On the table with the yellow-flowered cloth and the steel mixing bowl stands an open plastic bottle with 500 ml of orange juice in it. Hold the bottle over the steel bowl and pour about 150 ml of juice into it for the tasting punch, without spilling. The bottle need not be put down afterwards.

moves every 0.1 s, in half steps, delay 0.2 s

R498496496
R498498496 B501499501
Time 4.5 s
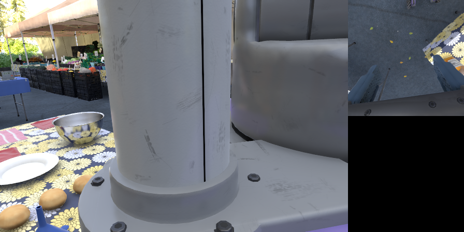C516 R579513410499600499402499483094e565407370

B503496503
B505491507
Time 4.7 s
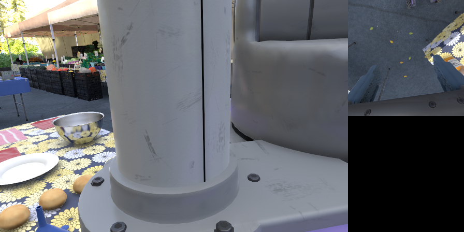C516 R578513410499600499402499482094e565407370

B508486511
B511482514
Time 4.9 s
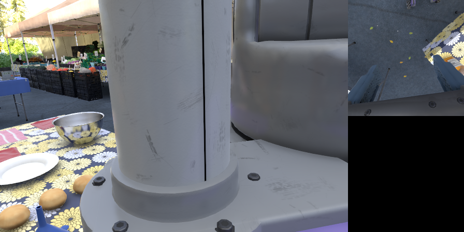C516 R578513411499600499402499482094e565407371

B514478517
B517473520
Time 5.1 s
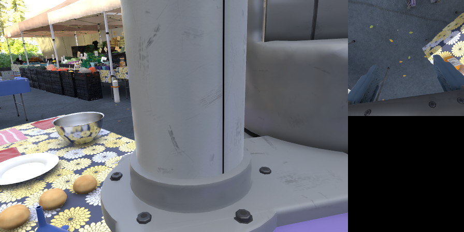C516 R579513416500600499402499479094e567408375

B520470523
B522466526
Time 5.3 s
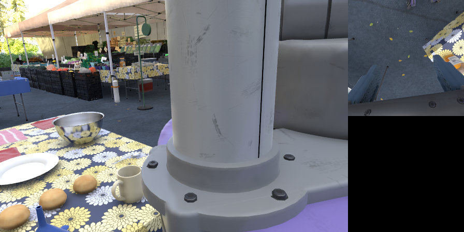C516 R580513422500600499403499477094e570408381

B524463529
B526460532
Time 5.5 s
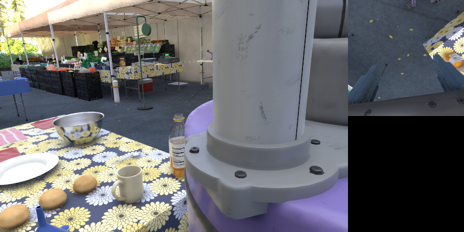C516 R581513429499600499404499473094e572408388

B529457535
B531453537
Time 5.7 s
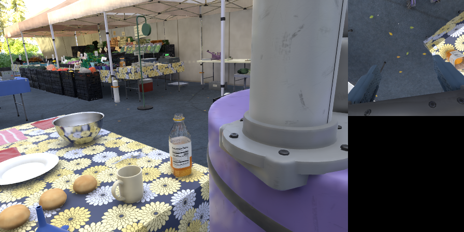C516 R582513436499600499405499469094e574408393

B533450539
B535448541
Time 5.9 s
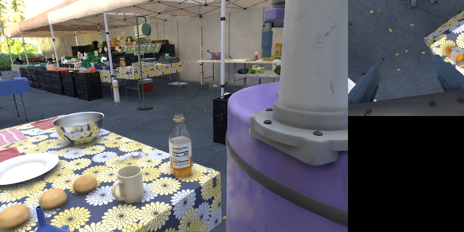C516 R582513449500600499407499463094e578408408

B536446542
B537444544
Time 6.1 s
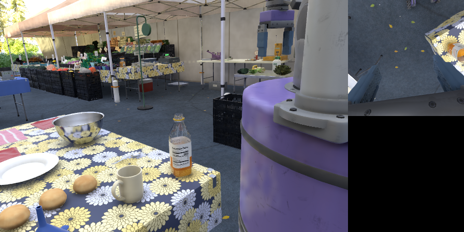C516 R582513458500600499409499459094e579408413

B539442546
B540441547
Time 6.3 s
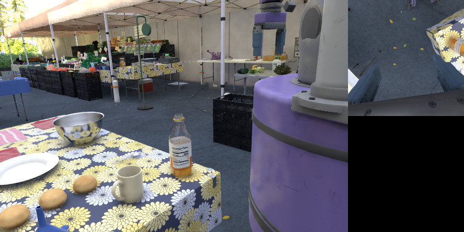C516 R582513471500600499412499453094e581408426

B541440547
B541439548
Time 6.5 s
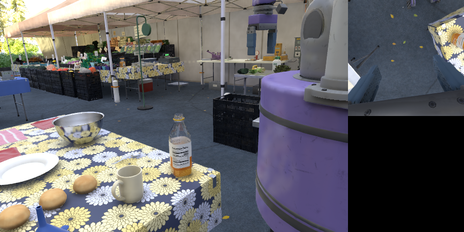C516 R580513485500600499415499447094e582407439

B541439549
B541439549
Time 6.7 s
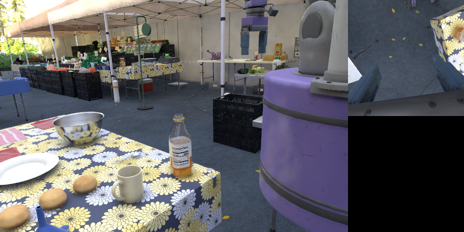C516 R576513503500600499421499439094e583407461

B542439548
B541439548
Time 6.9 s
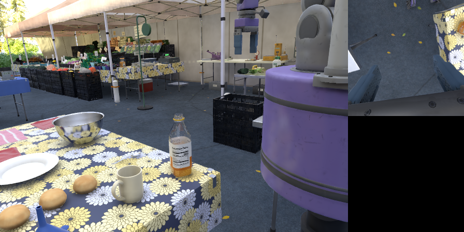C516 R572513516500600499425499433094e581407475

B541440547
B540441547
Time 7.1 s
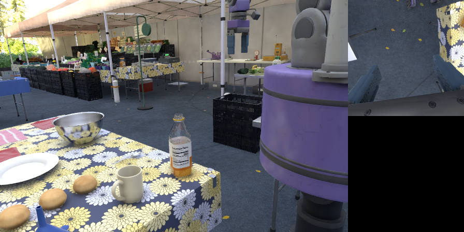C516 R568513527500600499429499429094e580407482

B539442546
B537444544
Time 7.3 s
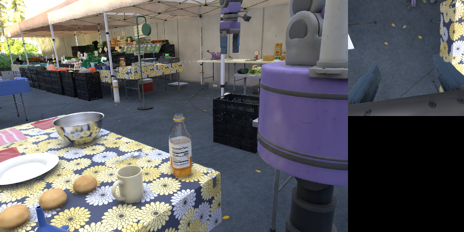C516 R563513540500600499435499424094e578407496

B536446542
B535448541
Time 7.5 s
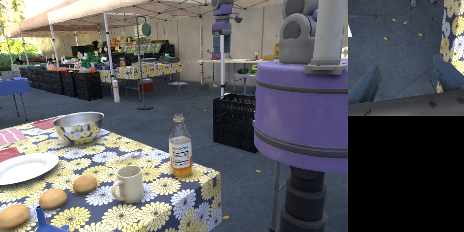C516 R556513551500600499440499420094e574407509

B533451539
B531453537
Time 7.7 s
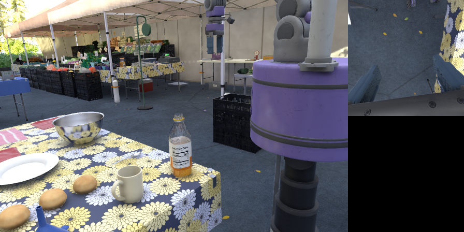C516 R548513565500600499447499415094e568407527

B529456534
B526460532
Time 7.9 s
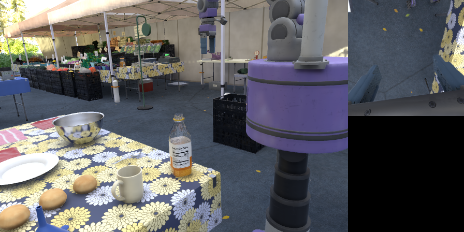C516 R543513572500600499450499413094e565407532

B524463529
B522466526
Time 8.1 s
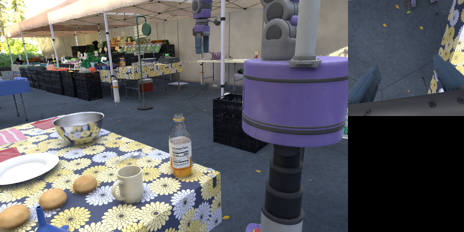C516 R536513579500600499455499411094e561407541

B519470523
B516474520
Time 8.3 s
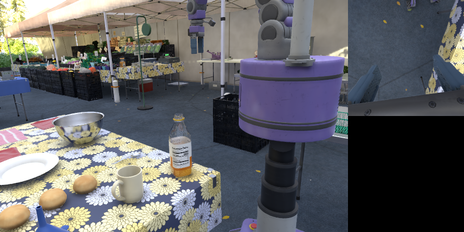C516 R529513587500600499460499409094e555407552

B514478517
B512483514
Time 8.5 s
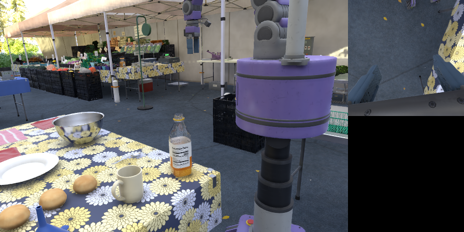C516 R526513590500600499462499408094e553407555

B509487511
B505491507
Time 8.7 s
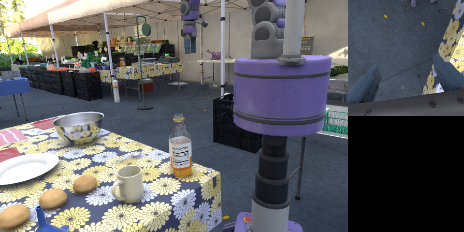C516 R523513594500600499464499407094e550407559

B502496503
hold
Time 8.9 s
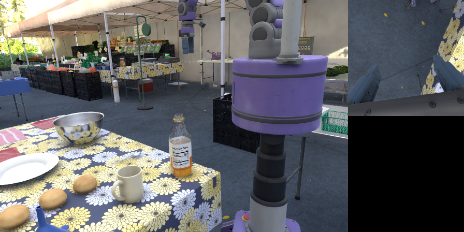C516 R520513596500600499466499406094e548407562

hold
hold
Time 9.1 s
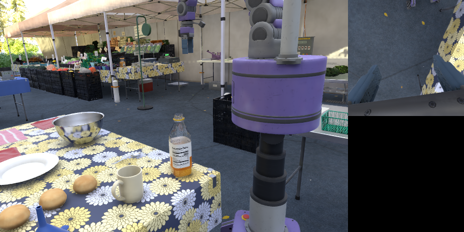C516 R520513596500600499466499406094e548407563

hold
hold
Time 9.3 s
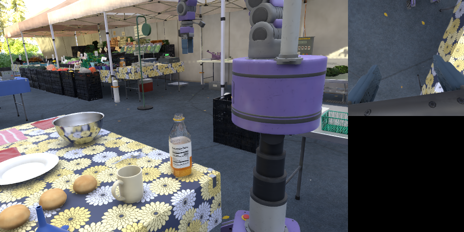C516 R520513595500600499466499406094e548407563

hold
R502506499e499510503
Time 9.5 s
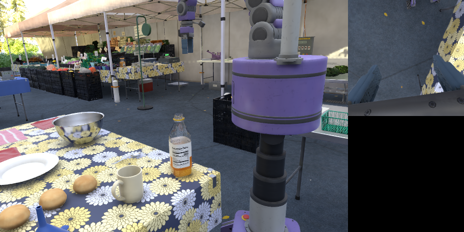C516 R520513595500600499466499406094e548407563

R501518497e498522501
R502530495e497534499
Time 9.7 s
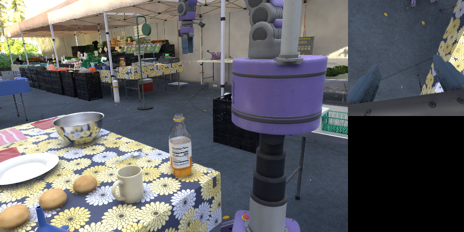C516 R520514596500600499466499406094e548408564

R503538496e497542499
R501548497e497548504
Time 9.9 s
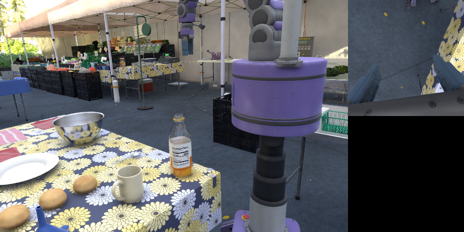C516 R520518596500600499466499406094e548412564

R501548497e496548505
R501540497e496544502
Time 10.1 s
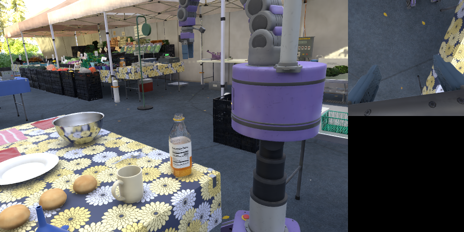C516 R520521596500600499466499406094e548414564

R503538496e498544501
R503540496e498544501
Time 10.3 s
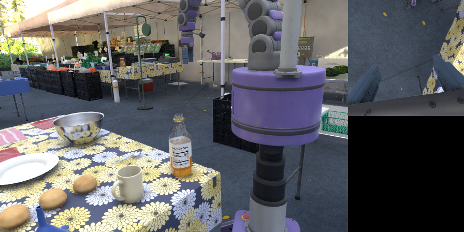C516 R520527596500600499466499406094e547419564

R501538497e498542501
R501536497e498540501
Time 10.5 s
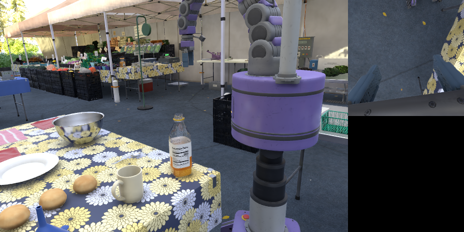C516 R520532596500600499466499406094e548424564

R503536496e497540499
R503534496e497540499
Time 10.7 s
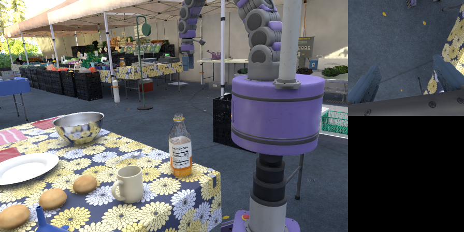C516 R520536596500600499466499406094e547429564

R501536497e498542501
R501538497e498542501
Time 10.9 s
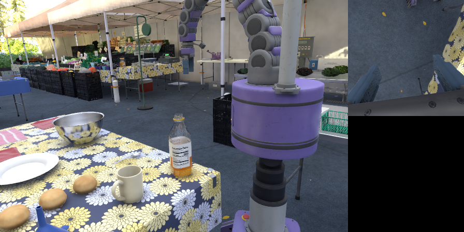C516 R520541596500600499466499406094e547433564

R501538497e498542501
R501530497e502538499
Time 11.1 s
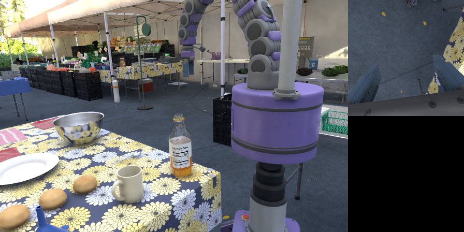C516 R520545596500600499466499406094e547437564

R501518497e503528496
hold
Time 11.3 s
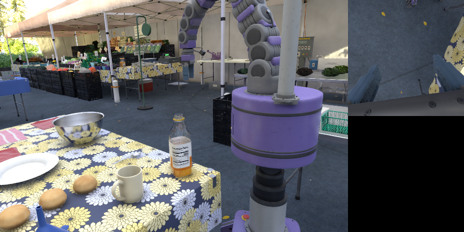C516 R520550596500600499466499406094e548444564

hold
hold
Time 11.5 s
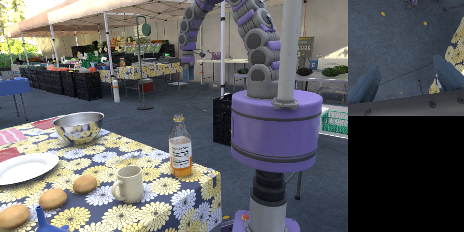C516 R520551596500600499466499406094e548445563

hold
hold
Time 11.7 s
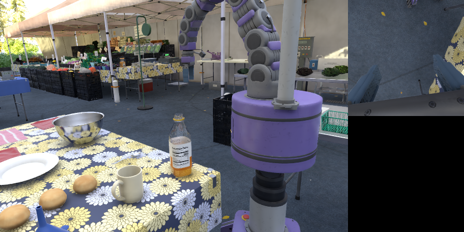C516 R520551596500600499466499406094e548445563

R500504487498502496500
R498510471494504494500
R492518452490508490500
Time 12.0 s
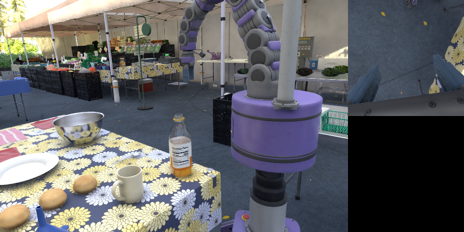C516 R520551595501600499466499406094e547446563

R491524432485512485500
R487530416482514483500
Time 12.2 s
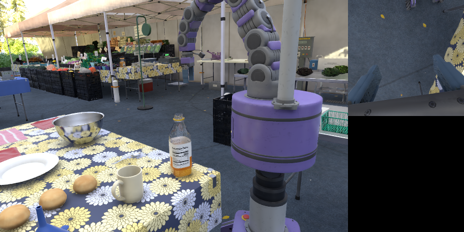C516 R520552593503600497464498407094e546446563

R486532410478514480500
R486532410478516480500
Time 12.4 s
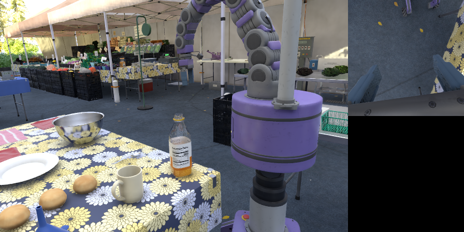C516 R518555586508599491460495408094e541448561

R485532408478516480500
R486532406478516480500
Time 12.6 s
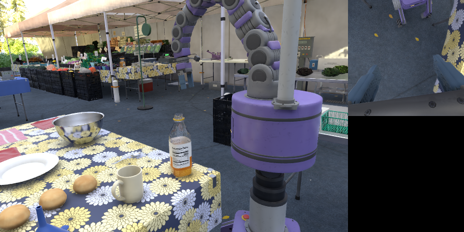C516 R516560574516597481453491412094e532453559

R484530406480516479500
R485530408480514479500
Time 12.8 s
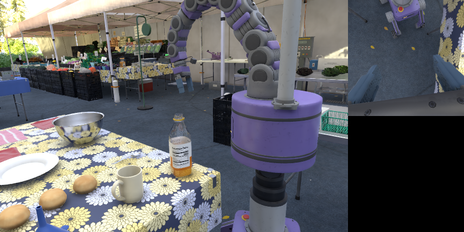C516 R515563567521594474449488415094e529455559

R483530409478514480500
R483530409478516480500
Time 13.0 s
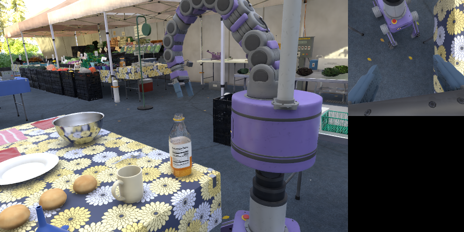C516 R513566557527590466443487419094e523460557

R483528409479516482500
R481528408481516481500
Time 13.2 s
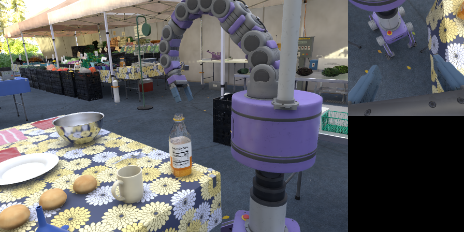C516 R512570547532585458437485423094e518465556

R479528409480516479500
R481528410478516480500
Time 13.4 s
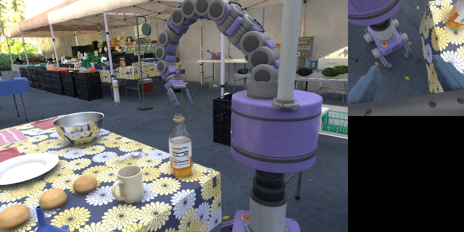C516 R510573537536579449432485428094e513471555

R483528409478518480500
R483526409480518479500
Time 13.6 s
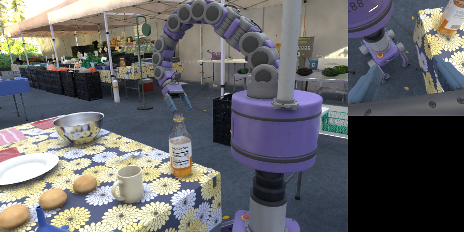C516 R507577527539572442427486433094e507478554

R481528410480516479500
R480526411479516482500
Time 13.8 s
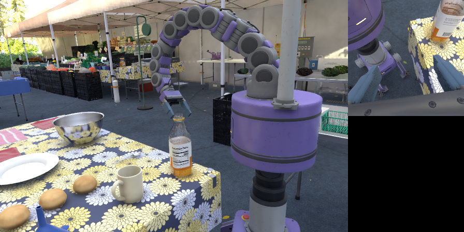C516 R505581515541561432420487441094e501489552

R480526411479516482500
R478524412480516479500
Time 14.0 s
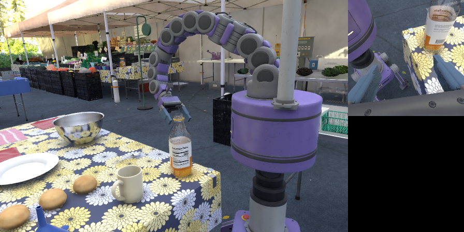C516 R504583507542555427417489445094e499493551

R479524414480516479500
R483522425482516483500
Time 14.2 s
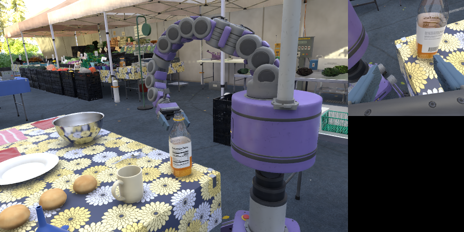C516 R502586498541546421414492450094e495501548

R488516439486514487500
R492510459491510491500
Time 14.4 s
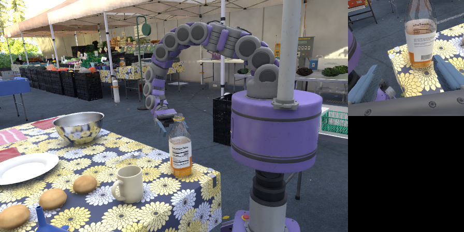C516 R499589488540536416411496455094e492510545

R494504476494506494500
R499502489
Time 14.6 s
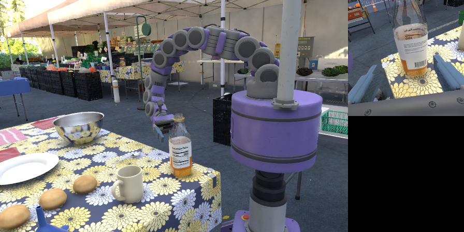C516 R498591481538529412408499460094e490516543

hold
hold
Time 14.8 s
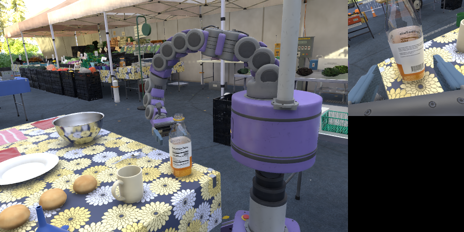C516 R497592478537526411407501462094e489519541

hold
hold
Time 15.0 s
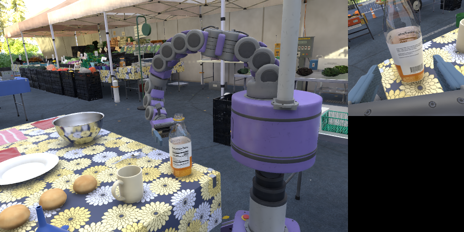C516 R497593478537526411407501462094e489519541

hold
R503494501
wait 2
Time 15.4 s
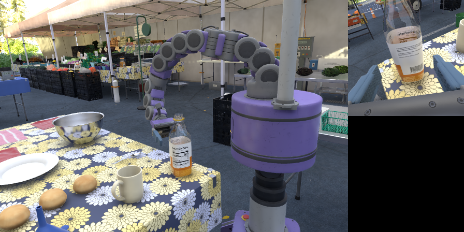C516 R497592478536526411407501462094e489519541

hold
R509500486
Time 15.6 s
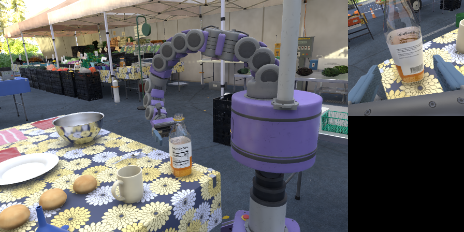C516 R497592478536526411407501462094e489519541

R515504469
R520506448
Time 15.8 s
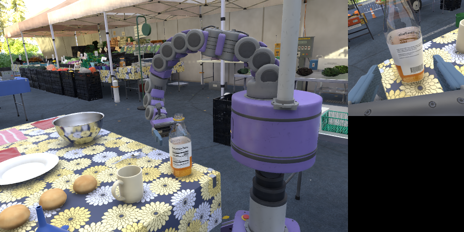C516 R497592478536526411407501462094e490519541

R524506435
R526504434
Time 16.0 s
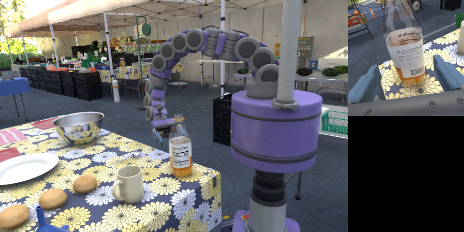C516 R499593473536526411407501462094e489519537

R525500437498500501493
R524498447
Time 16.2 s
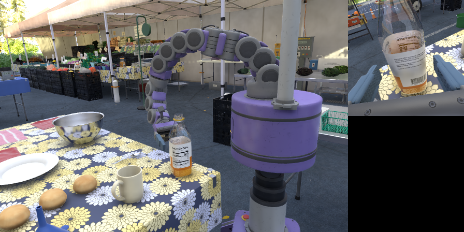C516 R501594467537526411407501462094e489520534

R518498461
R512496476501500502493
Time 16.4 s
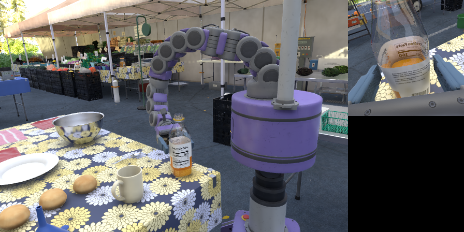C516 R503594460536526410407500462092e488520528

R510496485
R506496494500500500493
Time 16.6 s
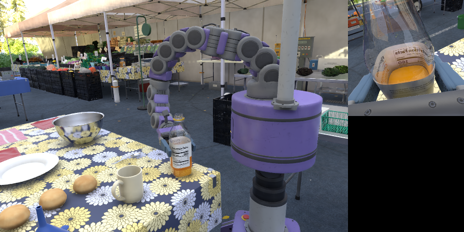C516 R505594455536526410407500462087e488520525

R504498498
hold
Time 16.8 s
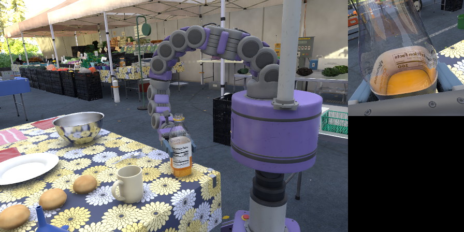C516 R506594454536526411407500462080e488520523

hold
R503498501500500500493
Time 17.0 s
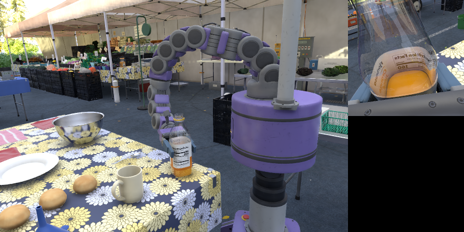C516 R506594453536526411407500462077e488520523

R503498501500500500504
hold
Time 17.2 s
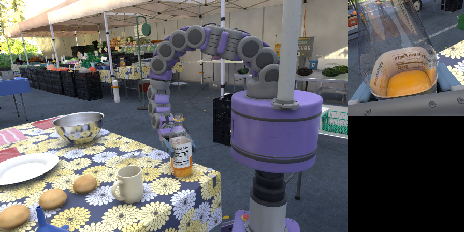C516 R506594453536526411407500462077e488520523

hold
hold
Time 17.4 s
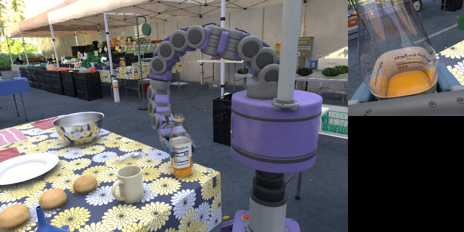C516 R506594453536526411407500462077e488520523

hold
R503488501
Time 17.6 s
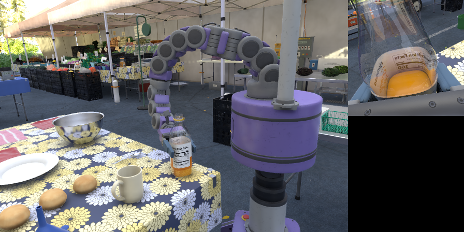C516 R506594453536526411407500462077e488520523

R503476501
R503454501
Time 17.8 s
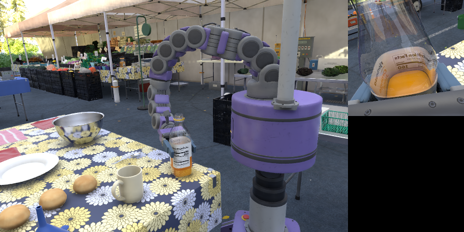C516 R506594453536526411407500462077e488519523

R504442503
R504446503
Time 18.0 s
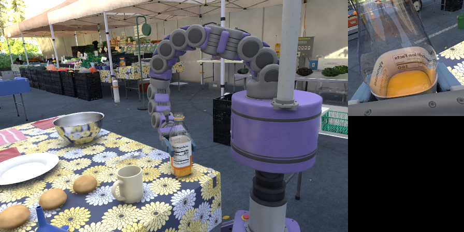C516 R506592453536526411407500463077e489518523

R501460502
R501478502
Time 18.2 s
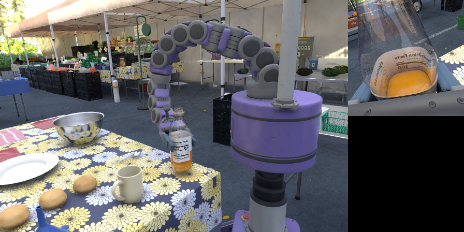C516 R506585453536526411407500463077e490510524

hold
hold
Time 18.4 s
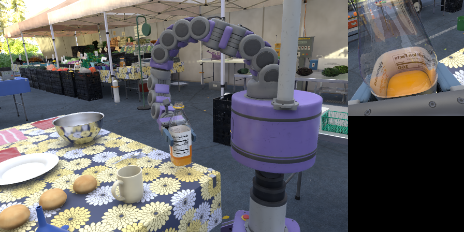C516 R506582453536526411407500462077e491508524

hold
R494492506500504500500
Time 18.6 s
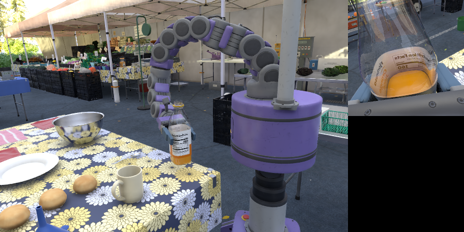C516 R506582453536526411407500462077e491508524

R482488512500508500500
R463484520500514500500
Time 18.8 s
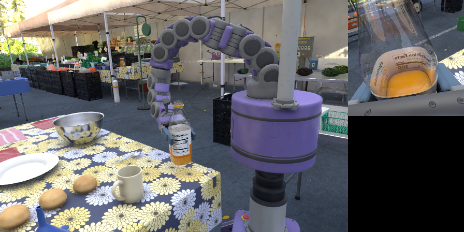C516 R506582453536526410407500463077e491508525

R445482525500520500500
R429480533498528501500
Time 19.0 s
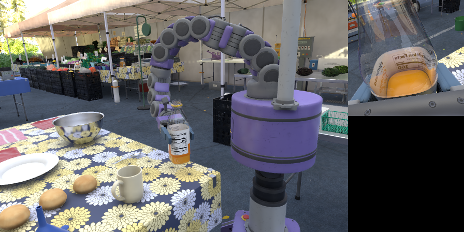C516 R504581454534526410406500465077e491507526

R419478539499532503500
R415476541501532502500
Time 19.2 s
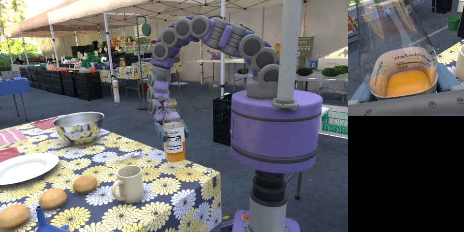C516 R498580457527526407404501472077e492506529

R414478539500532500500
R414480539500534500500
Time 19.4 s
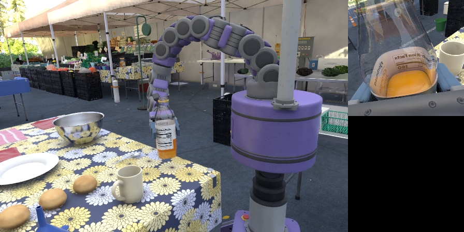C516 R489578461516526405401500484077e494505535

R415480541500534500500
R418482542499532498500
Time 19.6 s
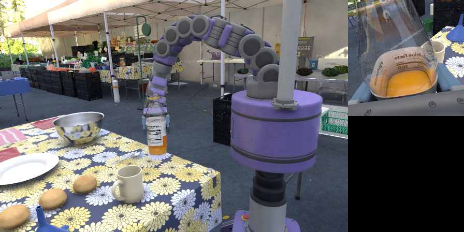C516 R479576465505526404400500495077e495504539

R418484542499532494500
R419484539498532488500
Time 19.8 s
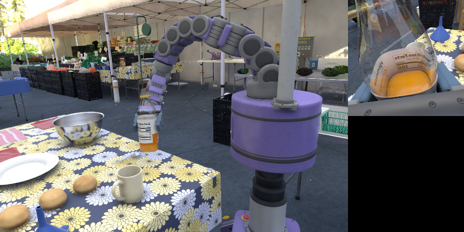C516 R470575470493526404400500508077e497504542

R423484539496532484500
R427486537493530483500
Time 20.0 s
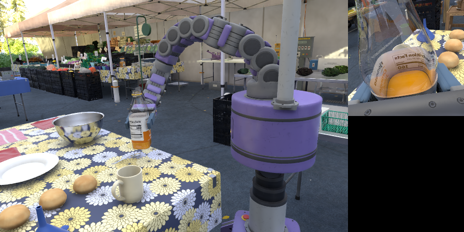C516 R460574474482526405402503519077e498504544

R430486535492528481500
R432486534491528480500
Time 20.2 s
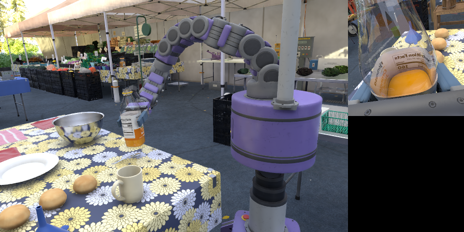C516 R451573479473526407405509531077e498504545

R435488535489528479500
R436490534487526480500
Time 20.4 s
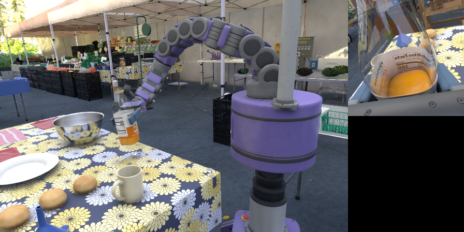C516 R441571483463526411411519542077e496504545

R438490533487526480500
R440488532484526479500
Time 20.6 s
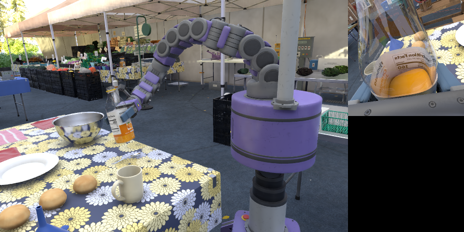C516 R436571486458525413416525548077e496505545

R442488531484524479500
R442490531482524480500
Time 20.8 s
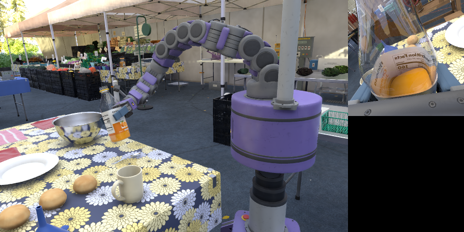C516 R429571490452524416423534554077e495506544

R444490530481524481500
R446492531480524479500
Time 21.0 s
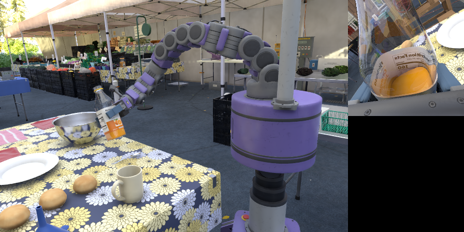C516 R422570493447523418431543558077e493508544

R448492530480522479500
R447490528479522482500
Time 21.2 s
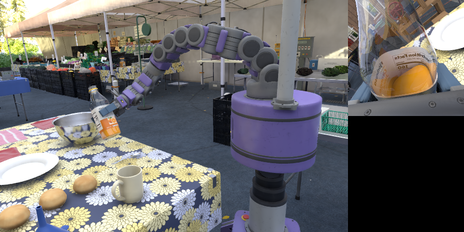C516 R416569496442522422439552560077e492510543

R447488528477522483500
R449490527475522484500
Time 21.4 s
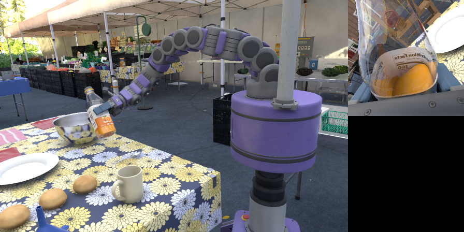C516 R408569501436520426451563560077e489513542

R451492526475522484500
R452492528474522485500
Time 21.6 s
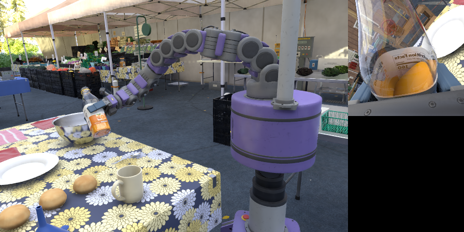C516 R402569504432518429459571558077e487515541

R453488527474520485500
R460490523476518488500
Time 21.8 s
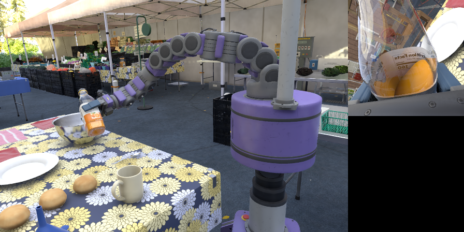C516 R396569506427516433468578554077e486518540

R466490518479514491500
R474492514483512493500
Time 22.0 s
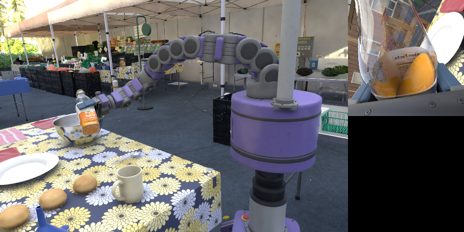C516 R392568509424515436474583549077e485519539

R482490512486510494500
R489492508490506494500
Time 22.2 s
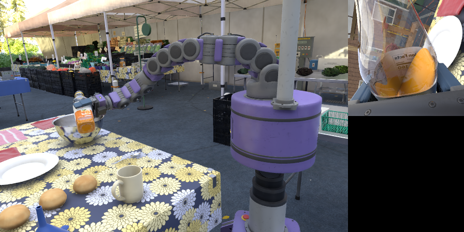C516 R388568511421512439480587544077e484522539

R494492506494504497500
hold
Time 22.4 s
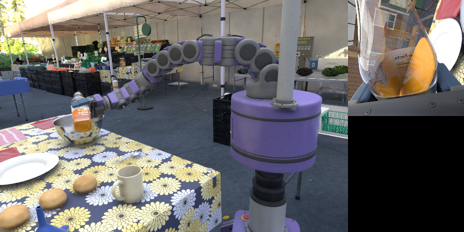C516 R386568512419511442483590540077e483523538

hold
hold
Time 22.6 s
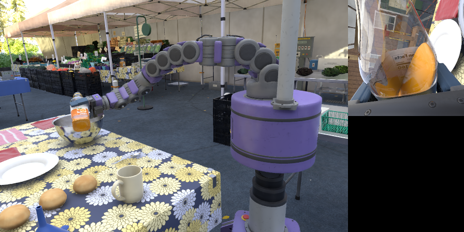C516 R384568513419511443485591538077e483524538

hold
hold
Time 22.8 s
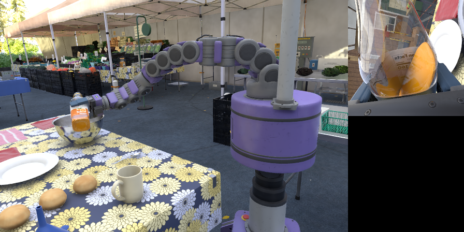C516 R384568513418511443485591538077e483524538

R504492500
hold
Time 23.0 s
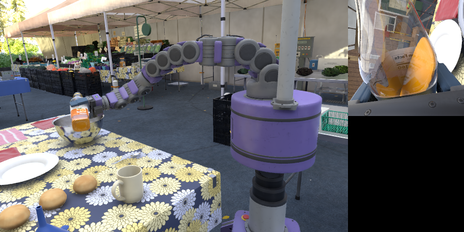C516 R384568513419511443485591538077e483524538

hold
hold
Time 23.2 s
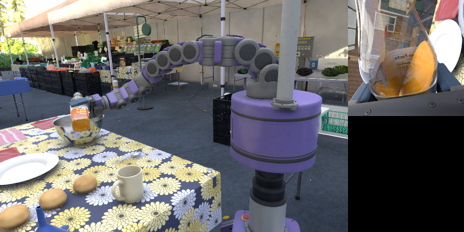C516 R384568513419511443485591538077e483524538

R503494501495500498500
R503496501488500495500
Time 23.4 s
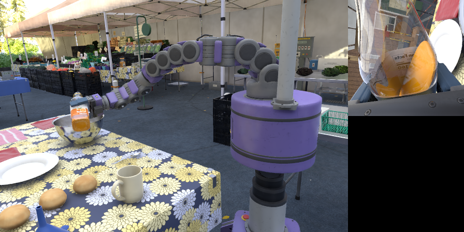C516 R384568513419511443485591538077e483523538

R504500500483500493500
R505502502478500493500
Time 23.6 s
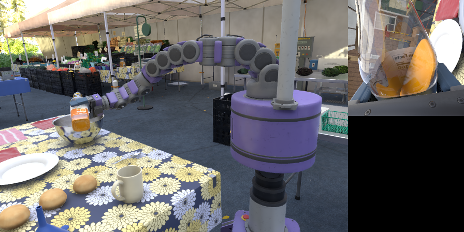C516 R384568513419510443486592536077e482524538

R504502503476500493500
R504502503475500491500
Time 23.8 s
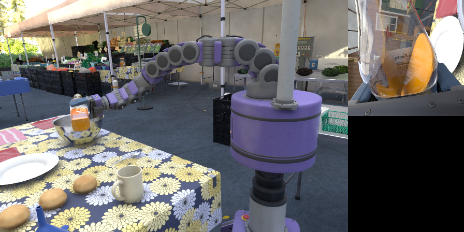C516 R385568512419508442489595530077e482526538

R504498503476500490500
R503496501479500491500
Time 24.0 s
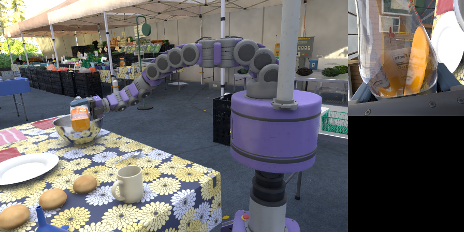C516 R384569513419506441492598521077e482529539

R502492499481500494500
R504492500484500495500
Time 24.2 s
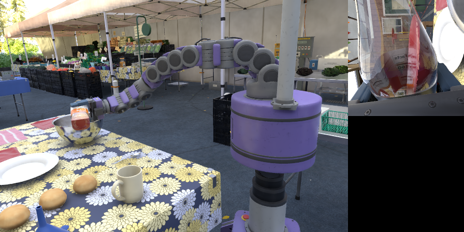C516 R385570513419504441495599514077e482530539

R505492502488500495500
R504494503491500496500
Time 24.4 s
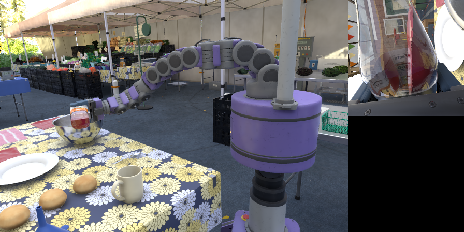C516 R384570512419502441498600505077e482532540

R504494503492500498500
R503494501495500498500
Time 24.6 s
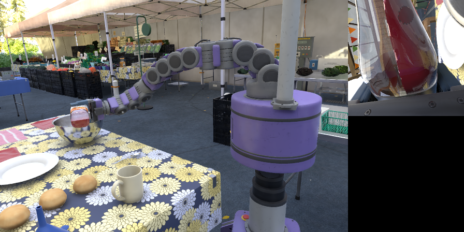C516 R385570512419501441500600502077e482532540

R503494501495500498500
hold
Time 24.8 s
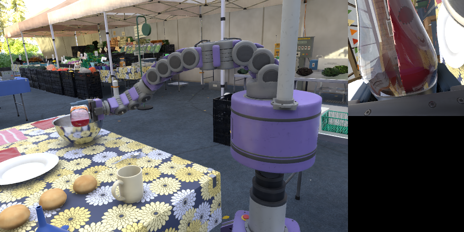C516 R385570513419500441501600499077e482533540

R504496500497500499500
R504494500497500499500
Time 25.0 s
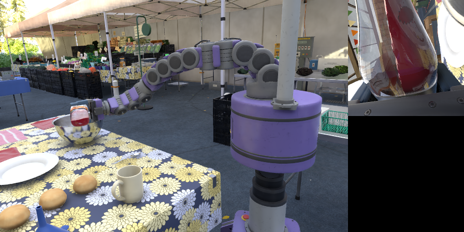C516 R384569513420499441501600497077e482533540

R503494501497500499500
hold
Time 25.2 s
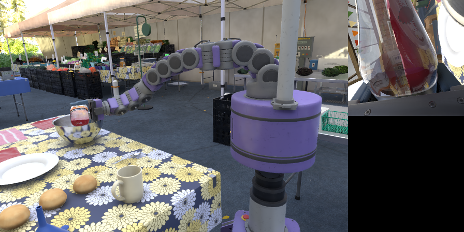C516 R385570513420499441502600496077e482533540

hold
hold
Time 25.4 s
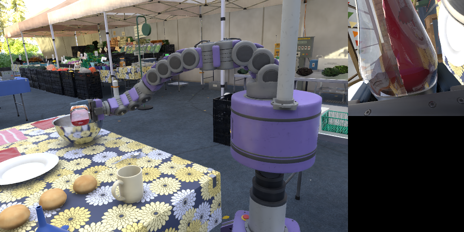C516 R384569513420499441502600495077e482533540

hold
hold
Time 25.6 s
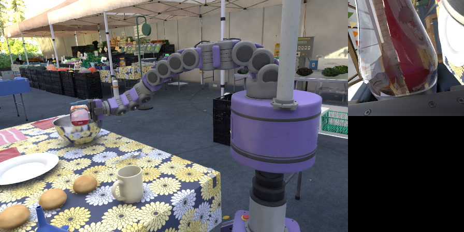C516 R384570513420499441502600495077e482533540

hold
hold
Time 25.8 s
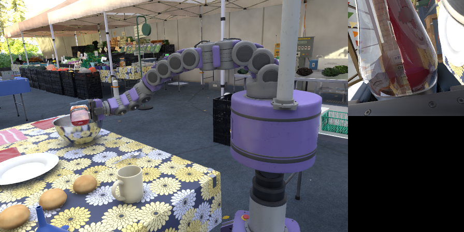C516 R384570513420499441502600495077e482533540

hold
hold
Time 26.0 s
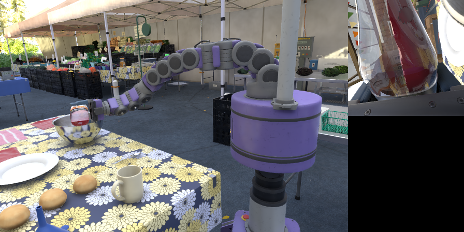C516 R384570513420499441502600495077e482533540

hold
hold
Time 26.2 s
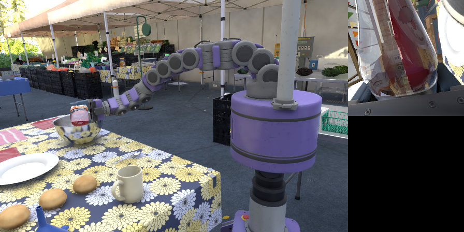C516 R384570513420499441502600495077e482533540

hold
hold
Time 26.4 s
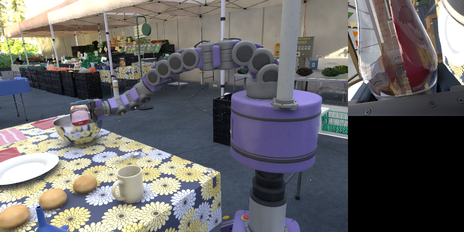C516 R384570513420499441502600495077e482533540

hold
hold
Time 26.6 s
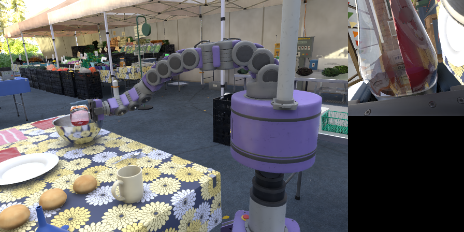C516 R384570513420499441502600495077e482533540

hold
hold
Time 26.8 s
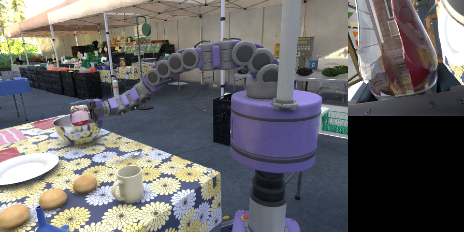C516 R384570513420499441502600495077e482533540

hold
hold
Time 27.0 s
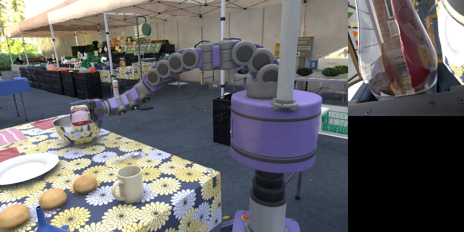C516 R384570513420499441502600495077e482533540

hold
hold
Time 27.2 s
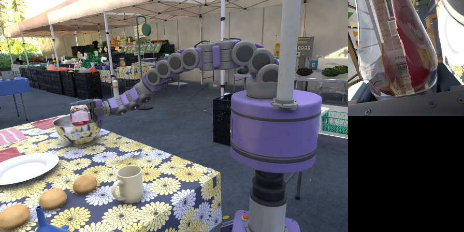C516 R384570513420499441502600495077e482533540

hold
hold
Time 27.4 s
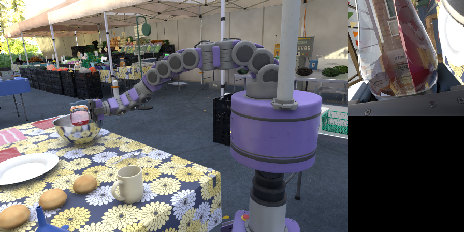C516 R384570513420499441502600495077e482533540

R504490500509500504500
R504486500521500509500
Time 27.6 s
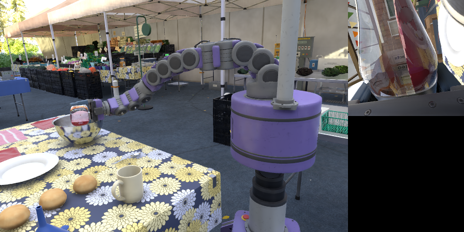C516 R384570513420499441502600495077e482533540

R503484501529500512500
R503484501533500512500
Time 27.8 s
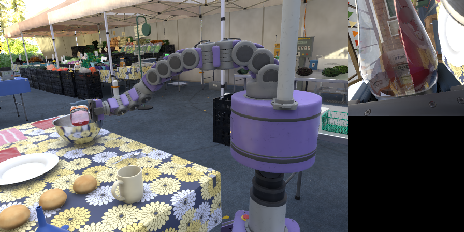C516 R385569513419499441501600498077e482533540

R504486503533500512500
R505488502533500514500
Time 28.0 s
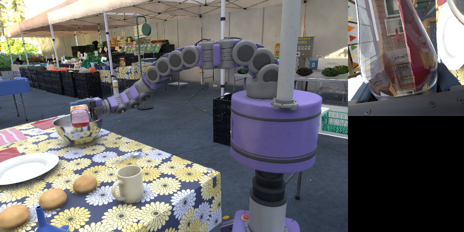C516 R385569512419502441496600509077e482530540

R504494500533500514500
R504494500533500512500
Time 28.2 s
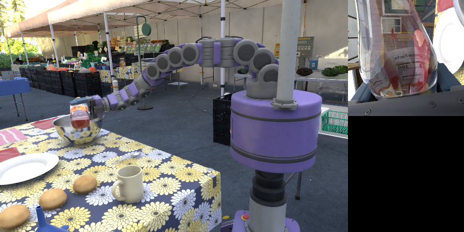C516 R385567513419506442492597522077e482526539

R507494496533500512500
R508494494532500513500
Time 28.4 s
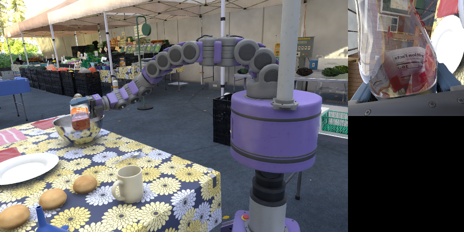C516 R385567513419509443486593535077e483524538

R508494494532500513500
R509496495532500513500
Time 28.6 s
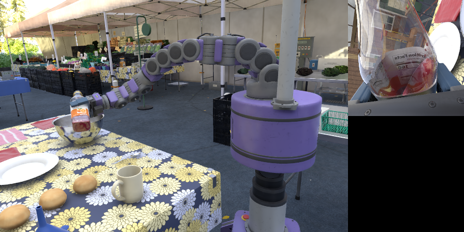C516 R385567512418513444482587547077e483521537

R510498493532500513500
R510498493532500513500
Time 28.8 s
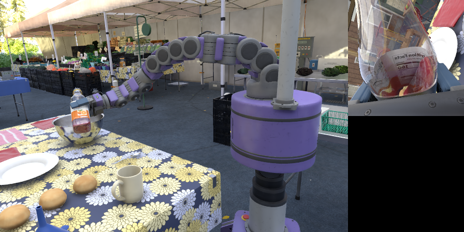C516 R386567511417517447477577560077e484517535

R510500490532500513500
R512504489533500512500
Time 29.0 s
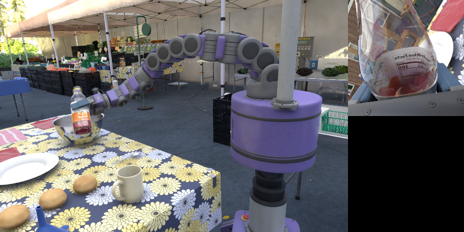C516 R386568511416519448474570567077e484516534

R512512489533500512500
R511518492533500514500
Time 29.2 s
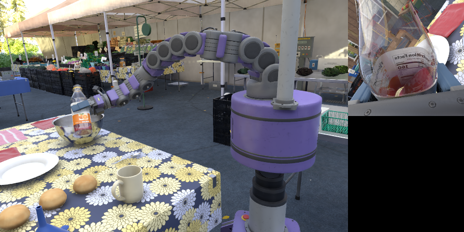C516 R387568510415521451471559575077e485515532

R512528489533500514500
R512534489532500513500
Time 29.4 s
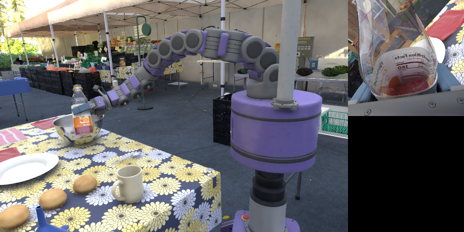C516 R388570509414523454469547582077e486514529

R510540490532500513500
R508544494532500513500
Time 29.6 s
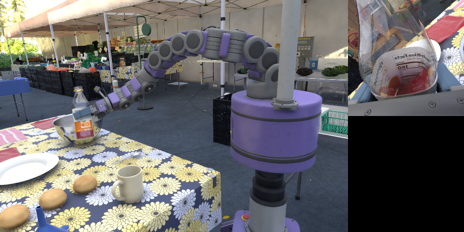C516 R389575507413525458466531589077e488518524

R506548494531500511500
R507550496526500511500
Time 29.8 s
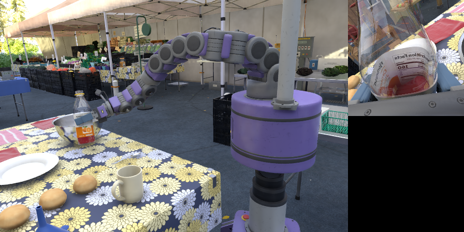C516 R390580506412526461465518592077e488523520

R506544499515500508500
R504530500
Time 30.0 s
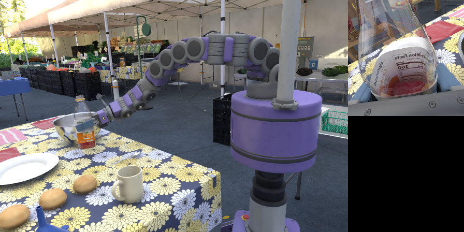C516 R390584506411526463464509593077e488525517

R504516503
R502506504
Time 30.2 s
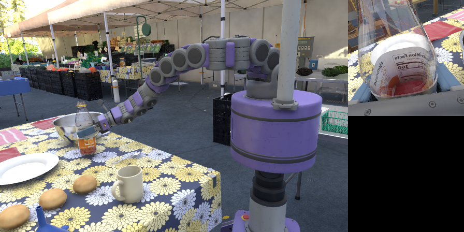C516 R391591505410526465463500593077e488533513

R504500503502500499500
hold
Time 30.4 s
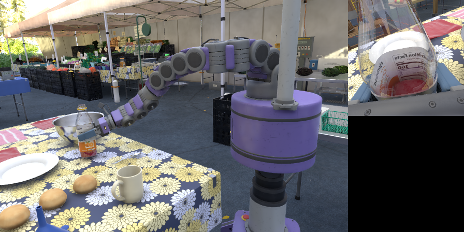C516 R391592505410525465464501593077e488534513

hold
hold
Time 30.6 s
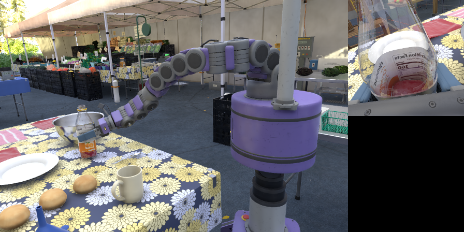C516 R390593506410526465464500593077e488534513

hold
hold
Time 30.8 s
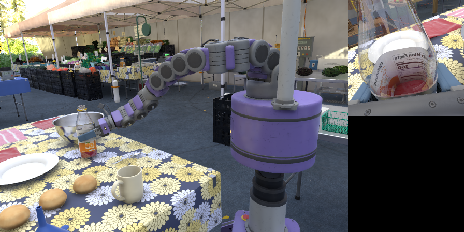C516 R391593505410526465464500593077e488534513

hold
hold
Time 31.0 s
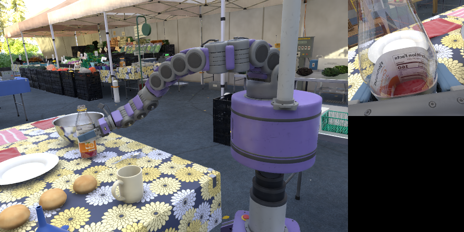C516 R391593505410526465464500593077e488534513

hold
R503496501
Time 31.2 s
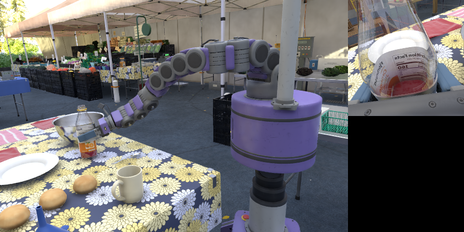C516 R391593506410526465464500593077e488534513

R503500501
R503506501
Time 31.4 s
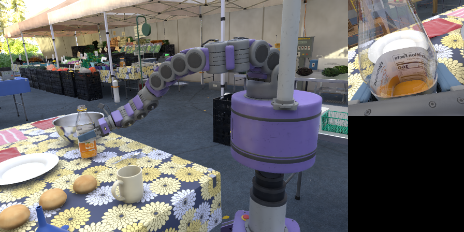C516 R391593506410526465464500593077e488534513

R504508500
R504506500
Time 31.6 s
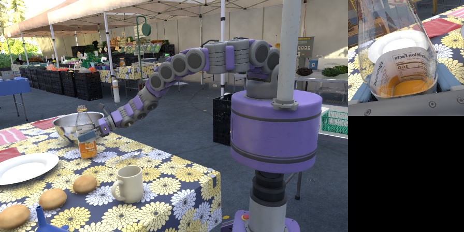C516 R390593506410526465464500593077e488535513

R503494501
hold
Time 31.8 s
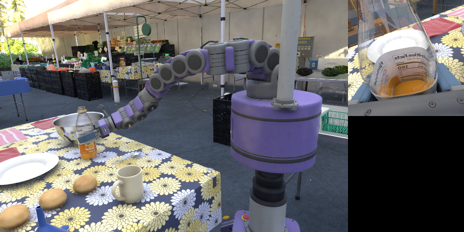C516 R391594505410526465464500593077e488536512

hold
hold
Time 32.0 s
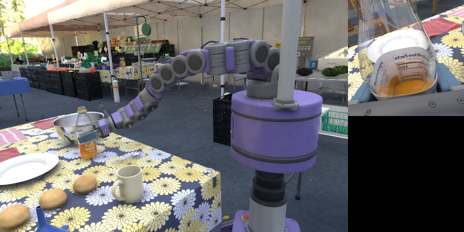C516 R391594505410526465464500593077e488536512

hold
hold
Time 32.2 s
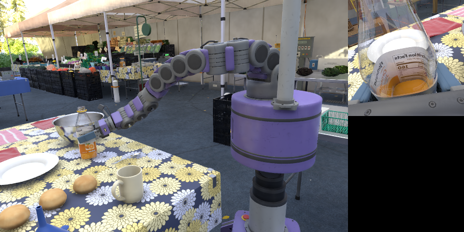C516 R390594505410526465464500593077e488536513

R503496501500500500517
hold
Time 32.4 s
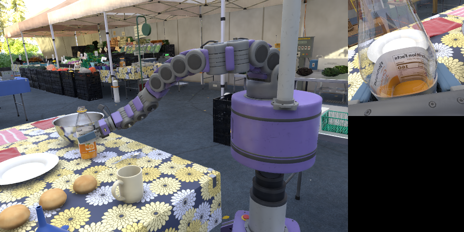C516 R390594505410526465464500593077e488536513

hold
hold
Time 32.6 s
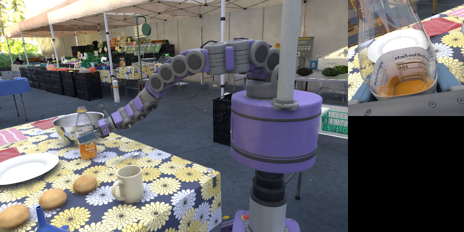C516 R390594505410526465464500593083e488536513

R508498502
R517496507
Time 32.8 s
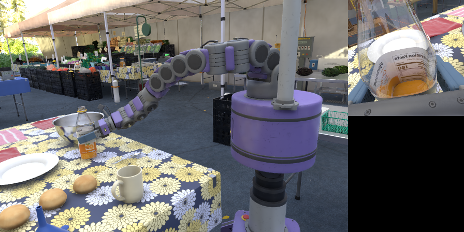C516 R390594505410526465464500593094e488536513

R529494512
R550490521e520472537
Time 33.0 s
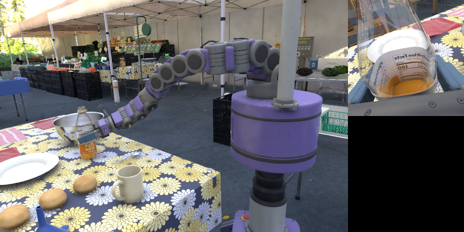C516 R391594506410526465464500593094e488535513

R569484527e529456564
R579476528e536448585
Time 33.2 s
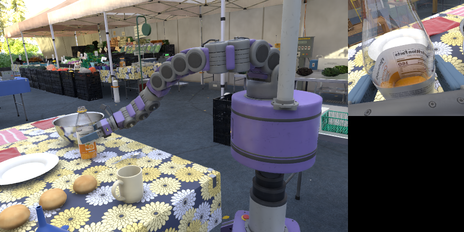C516 R394594507410527465464500593094e490534514

R572472525e536452589
R552474517e524464571
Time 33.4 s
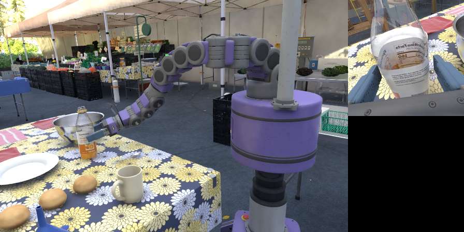C516 R401593510410527466465500594094e494529521

R532482513e511478546
R515488508
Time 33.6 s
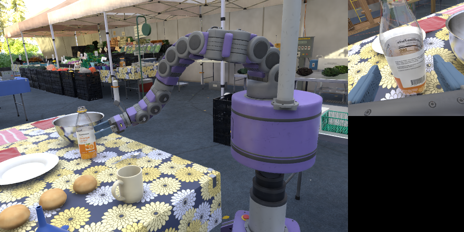C516 R409591512410526466465500594094e498524530

hold
hold
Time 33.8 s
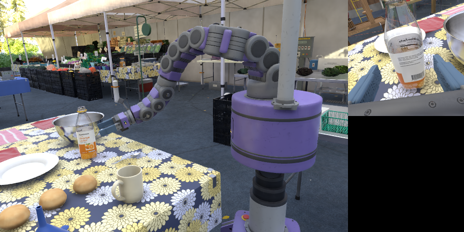C516 R413589514410526466465500594094e501521536

hold
hold
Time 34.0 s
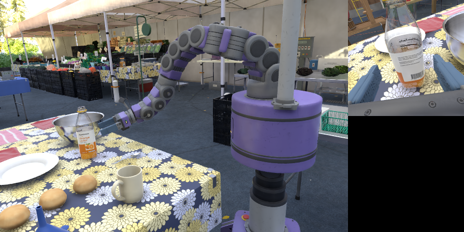C516 R413589514410526466464500593094e501521536

hold
R502498504
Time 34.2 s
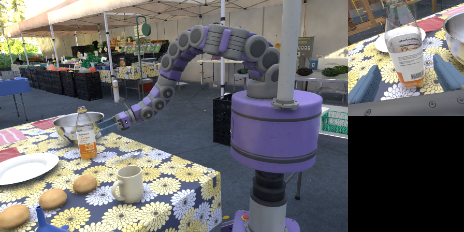C516 R413589514410527465464500593094e501521536

hold
hold
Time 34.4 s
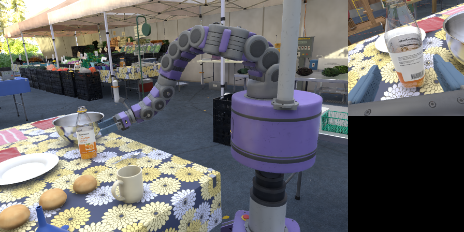C516 R413589514410527465464500593094e501521536

hold
hold
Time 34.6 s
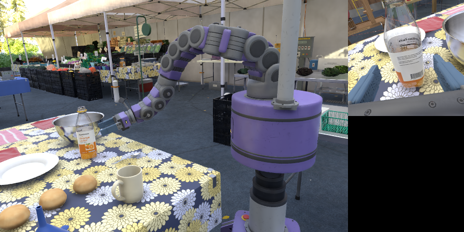C516 R413589514410527465464500593094e500521537

hold
hold
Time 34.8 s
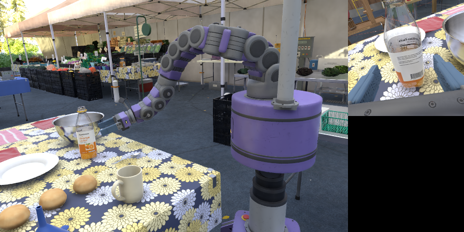C516 R413589514410527465464500593094e500521537

hold
hold
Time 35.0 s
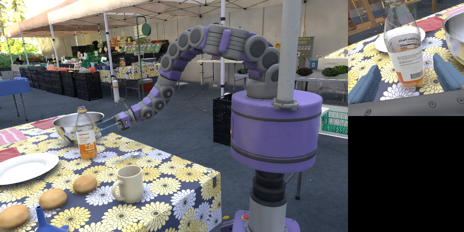C516 R413589514410527465464500593094e500521537

hold
hold
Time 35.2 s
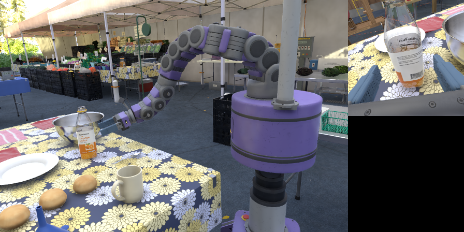C516 R413589514410527465464500593094e500521537

hold
hold
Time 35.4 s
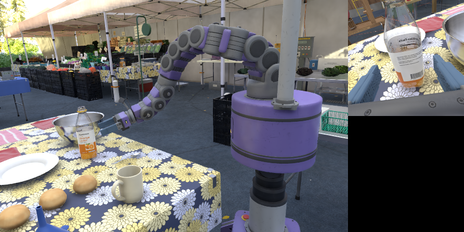C516 R413589514410527465464500593094e500521537

hold
hold
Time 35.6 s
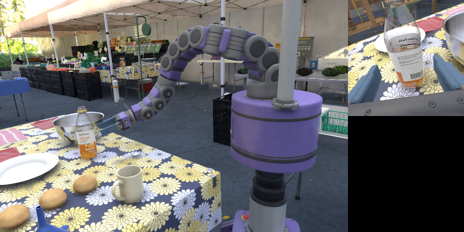C516 R413589514410527465464500593094e500521537

hold
hold
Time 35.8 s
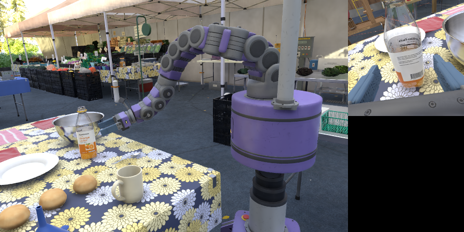C516 R413589514410527465464500593094e500521537

hold
hold
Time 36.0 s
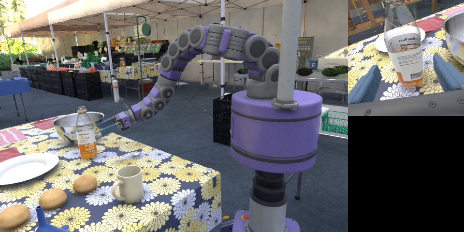C516 R413589514410527465464500593094e501521537

done
